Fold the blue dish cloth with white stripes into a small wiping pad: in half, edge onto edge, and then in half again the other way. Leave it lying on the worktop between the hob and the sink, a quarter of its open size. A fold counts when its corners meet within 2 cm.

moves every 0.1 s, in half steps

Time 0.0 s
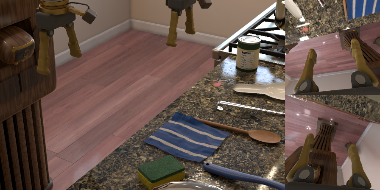C528 R450613504500600499448499415100e389548459 L525623570500600500448500415100e461531602

R496500501 L496500503500500500480
L497502492500514500500
L496508476500536500500
L495516452500554500500
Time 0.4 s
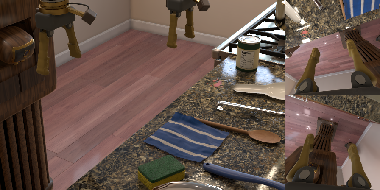C528 R450613504500600500448500415100e389548459 L525624568499600500438500422080e461532602

L495524428500564500500
L494532412500568498500
L492540402500568498500
L492546400498568500500
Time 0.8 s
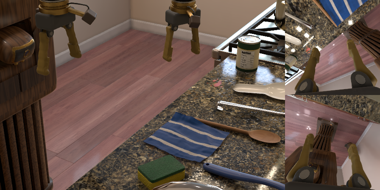C528 R450613504500600500448500415100e389548459 L525629553500600501412500452080e466537597

L491550398498568500500
L494554401498568500500
L492558404498568498500
L493564408498568498500
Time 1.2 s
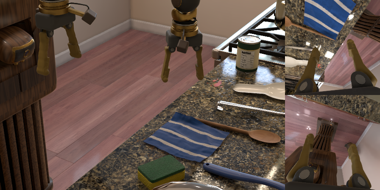C528 R450613504500600500448500415100e389548459 L524638537499600501401499485080e473546587

L492570414498568498500
L492580422500568500500
L492588432500568500500
L492590447498568500500
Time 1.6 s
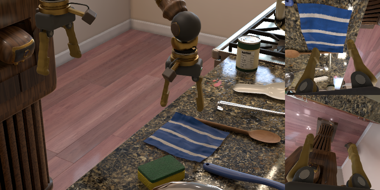C528 R450613504500600500448500415100e389548459 L524653522499600501405499530080e478559577

L495586462498568498500
L496572478498554498500
L496558491
L496538499
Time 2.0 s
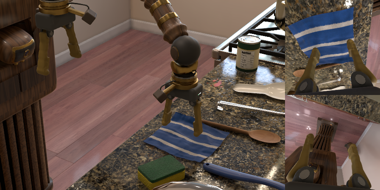C528 R450613504500600500448500415100e389548459 L523665517499600500417499556080e481570573

L494518503500504498500
hold
hold
L496498503
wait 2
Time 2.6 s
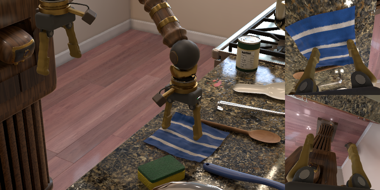C528 R450613504500600500448500415100e389548459 L523667517500600500418500557080e482571572

hold
L494502503
L496508503
L496512503
L496512503
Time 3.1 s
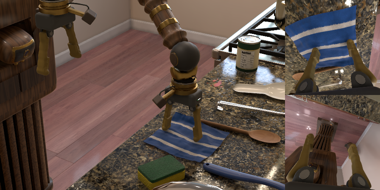C528 R450613504500600500448500415100e389548459 L524668517500600500418500557080e482572572

L496512503
L495512505
L495512505
L495512505
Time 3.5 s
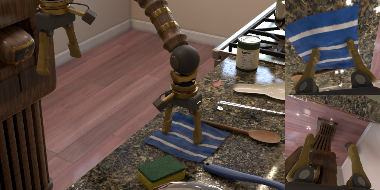C528 R450612504500600500448500415100e389548459 L524670517500600500418500557080e482574571

R496500501 L494498503
L494498503500500500500
hold
hold
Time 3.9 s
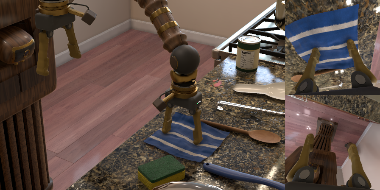C528 R450613504500600500448500415100e389548459 L524670517500600500418500557080e482573571

hold
hold
L491498506
L485498507
L477498508
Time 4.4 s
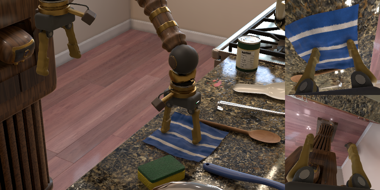C528 R450613504500600500448500415100e389548459 L523670517500600500418500557080e482573572

L469498510
L461498511
L459500512
L460500513
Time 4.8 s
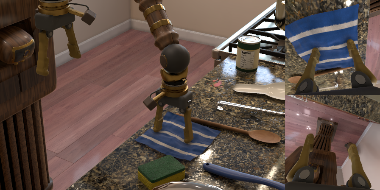C528 R450613504500600500448500415100e389548459 L517670519500600500418500557080e480569572

L464500513
L471500509
L479498506
L487492504
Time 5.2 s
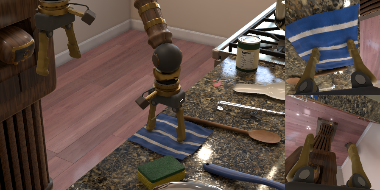C528 R450613504500600500448500415100e389548459 L513670520500600500418500557080e479566572

L492484503
L496472503
L496464503
L496470503
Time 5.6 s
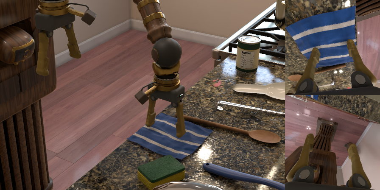C528 R450613504500600500448500415100e389548459 L513666520500600500418500557080e478563573

hold
hold
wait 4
L494496503
hold
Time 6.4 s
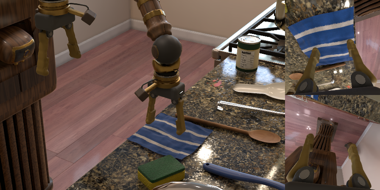C528 R450613504500600500448500415100e389548459 L513665520500600500418500557080e478562574

hold
hold
hold
L507486493487500508460
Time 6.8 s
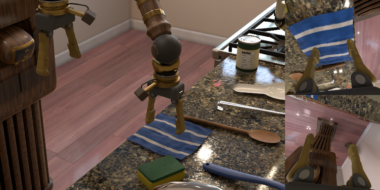C528 R450613504500600500448500415100e389548459 L513664520500600500418500557080e478562574

L521474480475500517460
L548474463464500523460
L570482450464498523460
L576498449473498517500
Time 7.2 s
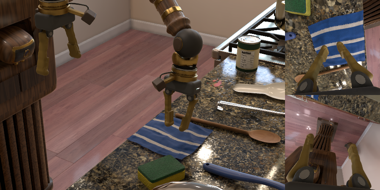C528 R450613504500600500448500415100e388548458 L521661513487597481417500556025e485569581

L563516458488500510500
L537530471497502507500
L517536483
L503526493
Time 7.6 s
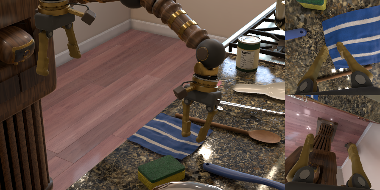C528 R450613504500600500448500415100e388548459 L531666507483596479418498557025e488586574

hold
L483508509500502500500
hold
hold
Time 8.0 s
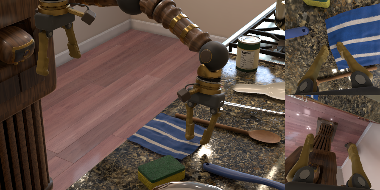C528 R450613504500600500448500415100e389548459 L532666506484596478418499557025e487590572

hold
L472506513
L474510513
L474516513502502500500
L474520513
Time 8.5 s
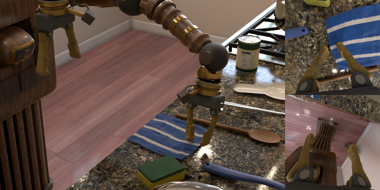C528 R450613504500600500448500415100e389548459 L532667506484596478418500557025e487591572

L474518513
L474518513
L474520513
L474520513
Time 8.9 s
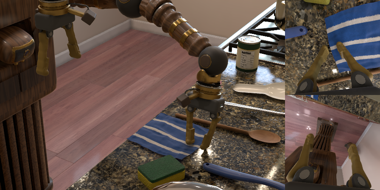C528 R450613504500600500448500415100e389548459 L533670505485596478418500557025e487592572

L472518515
R496500501 L470506516
hold
hold
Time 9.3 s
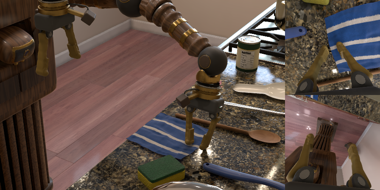C528 R450613503500600500448500415100e388548458 L532670506484596478418500557025e487592572

hold
hold
L476506513
hold
L474508513
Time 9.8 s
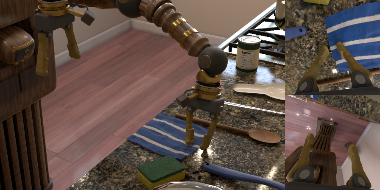C528 R450613503500600500448500415100e388548458 L532670505485596478418500557025e487592572

L474510515500502502494
L472512515
L470512516502502502490
L468512516502502502500
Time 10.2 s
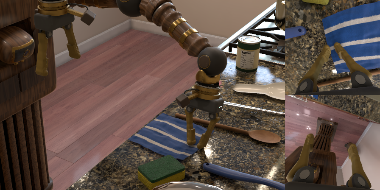C528 R450613504500600500448500415100e388548458 L532670506484596477417500556012e487591572

L468510516502502502495
L468512516
L470510516500502502495
L470510516
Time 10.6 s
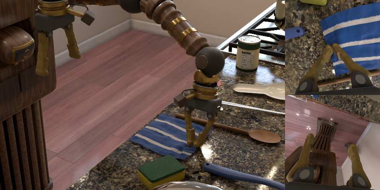C528 R450613503500600500448500415100e388548458 L531670506485596477417501556001e488589574

L472510515
L472508515502502502500
L478502512502500498500
L488484510494500487500
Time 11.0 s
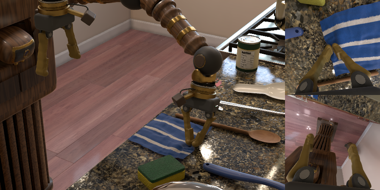C528 R450613503500600500448500415100e388548458 L530670507486596476417502556001e488587575

L487470508485500476500
L484456511478500469500
L480450514475500464500
L482458513478500469500
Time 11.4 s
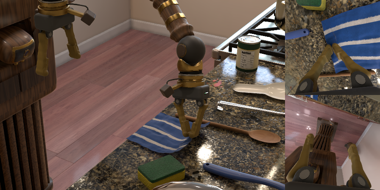C528 R450613504500600500448500415100e388548458 L528664508503594465419523555001e488572583

L483474509
hold
hold
hold
hold
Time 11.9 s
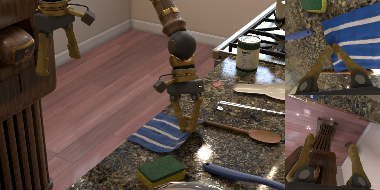C528 R450613503500600500448500415100e388548458 L527662509508592461421529554001e486566585

L483484509491500485500
L471472518483500473500
L456464526475502464500
L447466532472502460500
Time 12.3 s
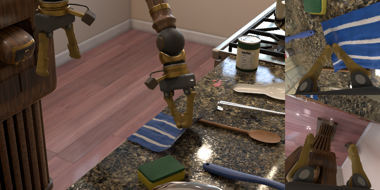C528 R450613503500600500448500415100e388548458 L524659511518587454425543551001e482557587

L443474535472500460500
L444482537472500460500
L442488537472500460500
L444494539472500460500
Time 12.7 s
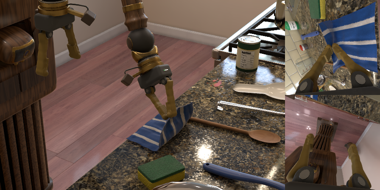C528 R450613503500600500448499415100e388548458 L515655517537572441438566542001e468547577

L446502536472500458500e483540432
L450510536472500460500
L451518533478500467500e532568462
L457524530486500478500e546566483
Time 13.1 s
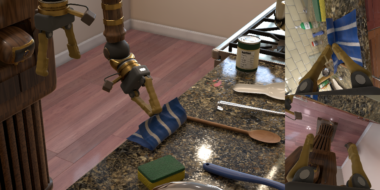C528 R450613503500600500448500415100e388548458 L506657523551553432455584531001e465552567

L462532525e548562493
L469538520
L476544515498500498500
L481544510
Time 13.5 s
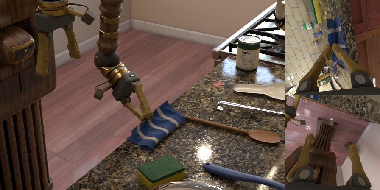C528 R450613503500600500448500415100e388548458 L501663527553548430459587528001e471560566

L489532506
hold
hold
hold
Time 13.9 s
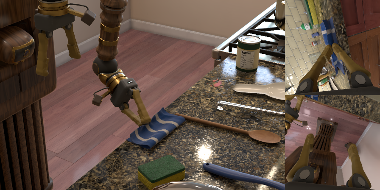C528 R450613503500600500448500415100e388548458 L500667528553548430459587528001e472565564

hold
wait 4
L498494500500500500512
L500488500500500500521
L498484502
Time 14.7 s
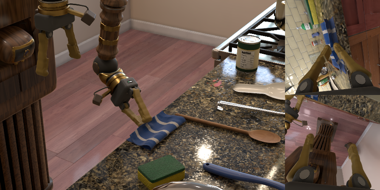C528 R450613503500600500448500415100e388548458 L500667528553548430459587528008e472564564

L495484507
L487482517
L482476522
L483482519e522492533
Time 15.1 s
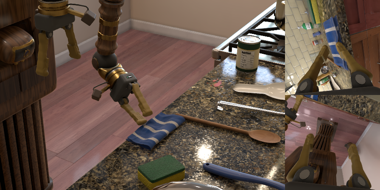C528 R450613503500600500448500415100e388548458 L499663529553548430459587528022e471561565

Le542502551
Le557512567
Le560518570
L496496503499494506513e546512563
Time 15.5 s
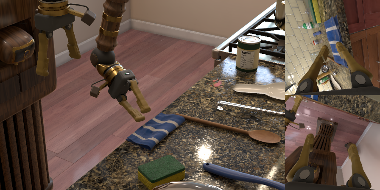C528 R450613503500600500448500415100e388548458 L498662531554548430459587528022e478561575

L495488505499476518500
L495480505501458530500e492466524
L492470499501446538500
L490466490502442542500
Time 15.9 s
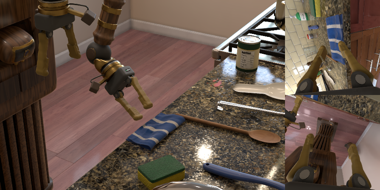C528 R450613503500600500448500415100e388548458 L498659531559556442443580519035e478556580

L492468477502442544500
L493472465502440544500
L494480458502440544500
L494488454502440544500e435482447
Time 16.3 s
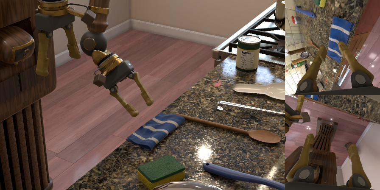C528 R450613503500600500448499415100e388548458 L498655526559572464422562496035e465545577

L493496452502440544500e463504452
L493502448500442545500e508532468
L495512450500442545500e547556479
L494522456500442547500
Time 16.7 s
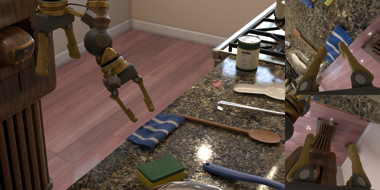C528 R450613503500600500448499415100e388548458 L498655517548586483415541467035e461545572

L493532465502442546500
L491538471502440546500
L490540481502440546500
L488538490502442544500
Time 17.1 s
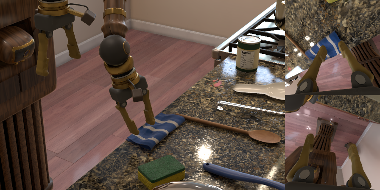C528 R450613503500600500448500415100e388548458 L498660511527596498423520439035e472557571

L489530498502442544500
L490522502501448538500
L492512501500466524500
L494504501500484512500
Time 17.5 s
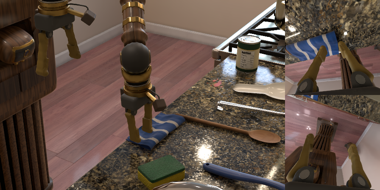C528 R450613503500600500448500415100e388548458 L497665510504600504442506419035e480567573

hold
L496498503
hold
hold
L496502503
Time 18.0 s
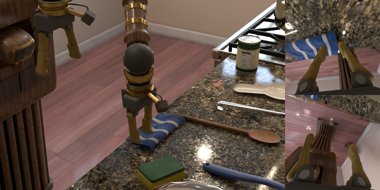C528 R450613503500600500448500415100e388548458 L497665510502600504444504417035e481568573

L494506501
L494510501
L494512499498500498500
L494512499
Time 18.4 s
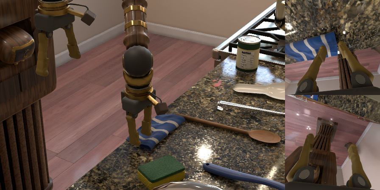C528 R450613503500600500448500415100e388548458 L496667510502600504444504417035e481569572

L492512499e500532480
L494512501
L494512501
L496512503500502498500
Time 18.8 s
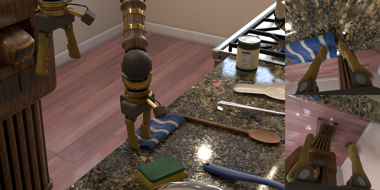C528 R450613503500600500448500415100e388548458 L496670510503600503444504417035e480569571

L496512503
L496512503
R496500501 L497498505500500500500
hold
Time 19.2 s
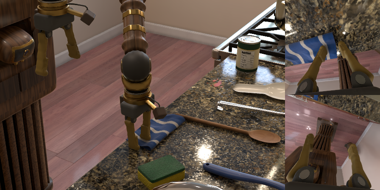C528 R450613503500600500448500415100e388548458 L496670510503600503443504418035e480570571

hold
hold
L496498503
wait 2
L496502503
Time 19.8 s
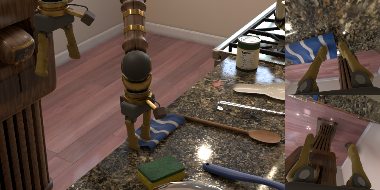C528 R450613503500600500448500415100e388548458 L496670510503600503443504418035e480570571

L499504504500500500491
L501504506
L504504511500500500485
L504504513
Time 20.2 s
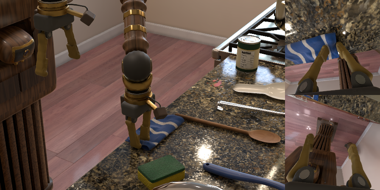C528 R450613503500600500448500415100e388548458 L496670510503600503443504418018e481570571

L504504513500500500491
L505506515
L503506514
L505506515500500498495
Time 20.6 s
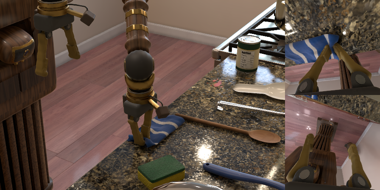C528 R449613503500600500448500415100e388548458 L498671512503600503444504418007e481570573

hold
L502504510
L499496508496500503500
L500476510484500511500
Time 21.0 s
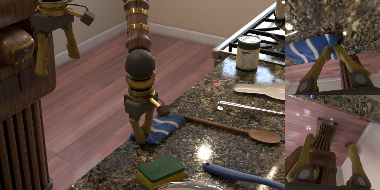C528 R449613503500600500448500415100e388548458 L498671513503600503444504417004e482569574

L502456512473500519500
L507442517464500525500
L508446519466500523500
L507464515
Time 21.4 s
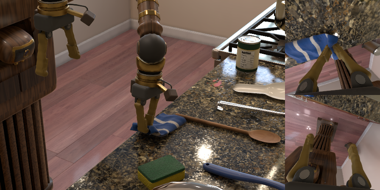C528 R450613503500600500448500415100e388548458 L500663515491598485445483419004e489568589

L501482508489500506500
hold
hold
hold
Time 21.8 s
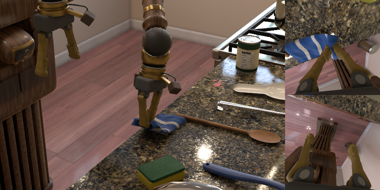C528 R450613503500600500448500415100e388548458 L500661516488597480445477420004e490568594

L504484513484502513500e521538525
L513468524468502524500e535556571
L523460536457500530500e546586607
L528460544455500531500e542608616
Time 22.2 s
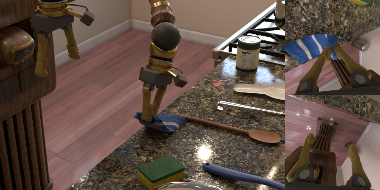C528 R450613503500600500448500415100e388548458 L502657519477592467448460425004e494573605

L529468548457500530500e532628608
L529476548457500530500e520630588
L532486551457500530500e509630572
Re518512499 L534494553458500528500e500624555
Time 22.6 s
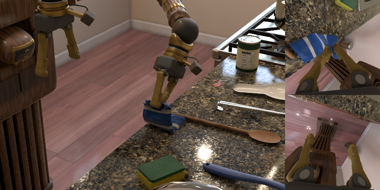C528 R450613503500600500448500415100e388548458 L507653526462575446457434438004e498591626

L532504551462500525500e494616534
L527514546467500522500e490618514
L524522542478498514500e490606500
L521532539e490588490
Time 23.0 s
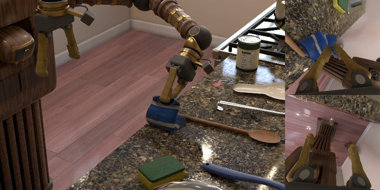C528 R450613503500600500448500415100e388548458 L513654534453558433467418453004e495609636

L518538533e493578475
L513544526e492578467
L508548519e488582459
L504550513e487580454
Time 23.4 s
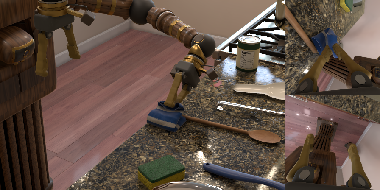C528 R450613503500600500448500415100e388548458 L516660538453556432468417454004e492622637

L500536510e492558457
L499520506500500500500
hold
hold
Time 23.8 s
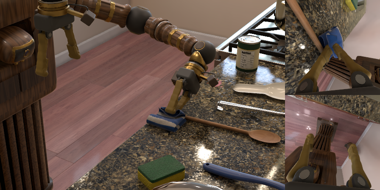C528 R450613503500600500448500415100e388548458 L517666540453556432468417454004e490628636

hold
L494492499500500500510
L493486497500500500518
L496484501
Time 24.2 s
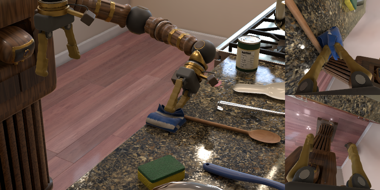C528 R450613503500600500448500415100e388548458 L517665539453556432468417454020e490628636

L499486506
L504478513
L510468521500500500518
L511454524
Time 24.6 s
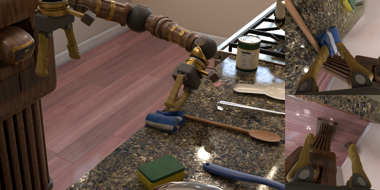C528 R450613503500600500448500415100e388548458 L518662541453556432468417454032e491626637

L510448521
L504458513
hold
hold
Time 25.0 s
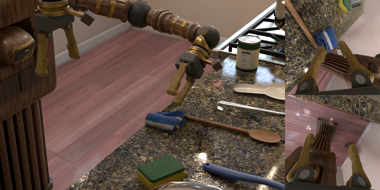C528 R450613503500600500448500415100e388548458 L519656543453556432468417454040e491623638

L496496503
hold
hold
L498496498514480501504
L497492494529460505500
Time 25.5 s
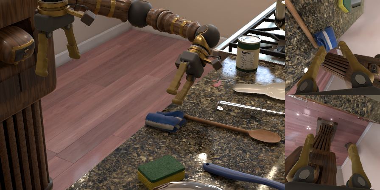C528 R450613503500600500448500415100e388548458 L520655543454557432470418451040e491623639

L492490489540444507500
L487490484542440507500
L482494477544438506500
L481496473544438506500
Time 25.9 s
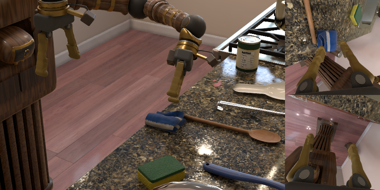C528 R450613503500600500448499415100e388548458 L518654540474572436493433426044e492616643

L479500473544438508500e524476445
L479504475544438508500e526484430
L479508475544438508500
L480512477544438508500
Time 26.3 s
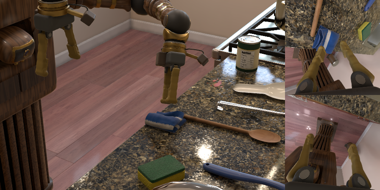C528 R450613503500600500448499415100e388548458 L515655536489585449521452415044e495611637

L480516479544438508500
L480520481544438508500
L484522489544438508500
L487522494546438506500
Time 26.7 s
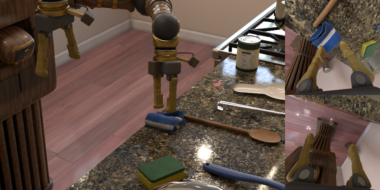C528 R450613503500600500448499415100e388548458 L512659532500596474557478420044e498608623

L492520499546438506500
L494516503542442507500
L498520509529458505500e496512425
L500526512
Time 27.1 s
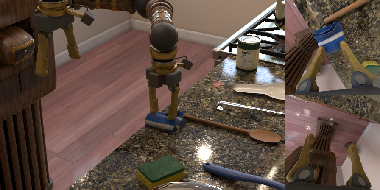C528 R450613503500600500448499415100e388548458 L512662532501600496579497439044e499606610

L506526521
L513522528
L516518530
L515516528
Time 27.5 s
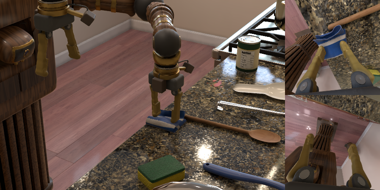C528 R450613503500600500448500415100e388548458 L514666536500600500582500443044e499608612

L510516521
L504518513
hold
L499508504
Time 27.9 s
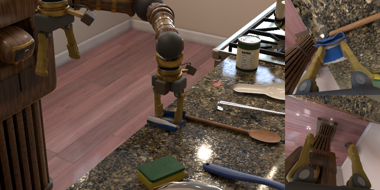C528 R450613503500600500448500415100e388548458 L516669538500600500582500443044e498609614

hold
hold
L497494505
L497484505
L497466505500500500500
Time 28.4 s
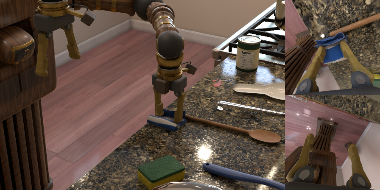C528 R450613503500600500448500415100e388548458 L516668539500600500582500443044e499609615

L492446503500500500531
L482418503
L470400505
L459396508e501468486
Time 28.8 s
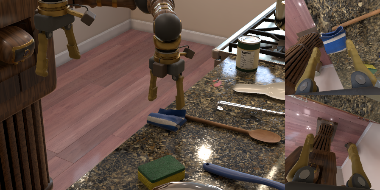C528 R450613503500600500448500415100e388548458 L513655539501600500582500443075e499603616

L449406509e501472484
L451428509
L459448508
L470470505
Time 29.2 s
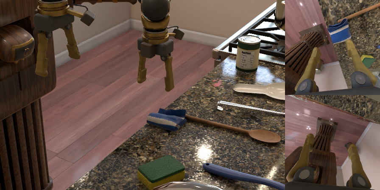C528 R450613503500600500448500415100e388548458 L506644540501600500582500443075e499598617

hold
hold
hold
hold
L511506506491500508477
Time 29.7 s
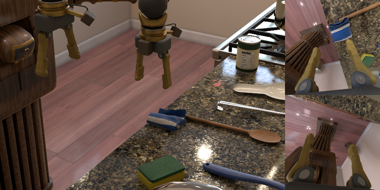C528 R450613503500600500448500415100e388548458 L505642540500600500582500443075e499597617

L528518509480500514500
L548538518473500519500
L559554522471500520500
L557566520480500514500
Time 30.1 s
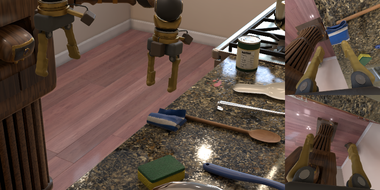C528 R450613503500600500448500415100e388548458 L512647542490599488582501443052e498602624

L546570516
L526564511
L512554508
L503544504
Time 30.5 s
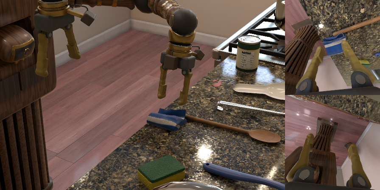C528 R450613503500600500448500415100e388548458 L518659544487598484582501443052e498607627

L498538502e501528473
L496532499e501528471
L496530499
L495522493
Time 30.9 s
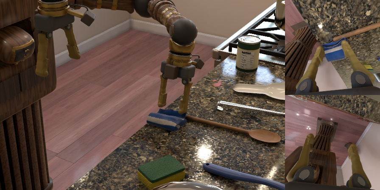C528 R450613503500600500448500415100e388548458 L518665544488598484582501443052e497610627

L494520491
L496516489
L496514491
L497512492
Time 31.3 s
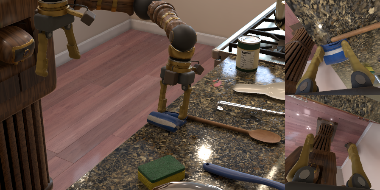C528 R450613503500600500448500415100e388548458 L518668542488598484582501443052e497612625

L497510496
hold
hold
hold
L496494501498500500500
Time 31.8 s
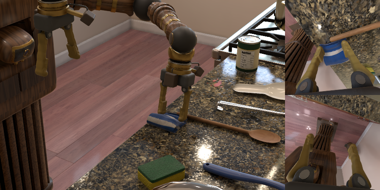C528 R449613503500600500448500415100e388548458 L518669542488598483582501443052e497612624

L494480501
L494456501
L494436503500504498533
L492436503501524496500
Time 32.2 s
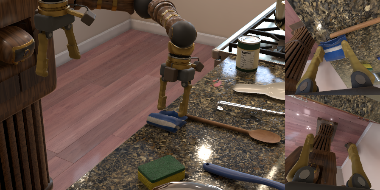C528 R450613503500600500448500415100e388548458 L518664541488598483582500443052e498610625

L493446505502548491500
L487448506506566489500
L479442508506574487500e506482456
L467436510506576487500e505478462
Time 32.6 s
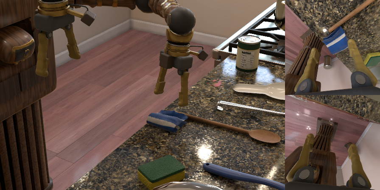C528 R450613503500600500448500415100e388548458 L517656542489599488564498423085e498605623

L457438512506576487500e504476469
L454446515508576486500e503474473
L456456514508576486500e503478473
L463466511508576486500e503486471
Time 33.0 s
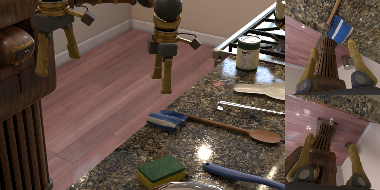C528 R450613503500600500448500415100e388548458 L510645544494600496518497402085e499600622

L471476509506572489500e503494471
L481484506504552491500
hold
hold
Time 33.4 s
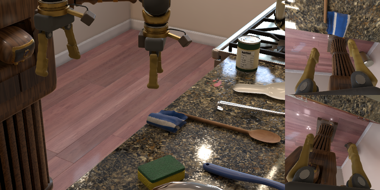C528 R450613503500600500448500415100e388548458 L506642545500600500484500401085e499598621

hold
hold
hold
hold
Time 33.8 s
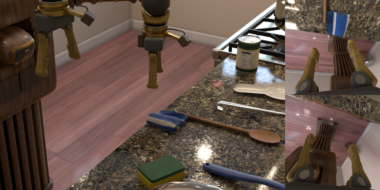C528 R450613503500600500448500415100e388548458 L506642545500600500484500401085e499598621

hold
hold
hold
hold
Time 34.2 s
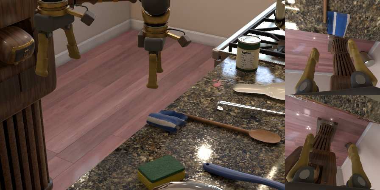C528 R450613503500600500448500415100e388548458 L506642545500600500484500401085e499598621

done
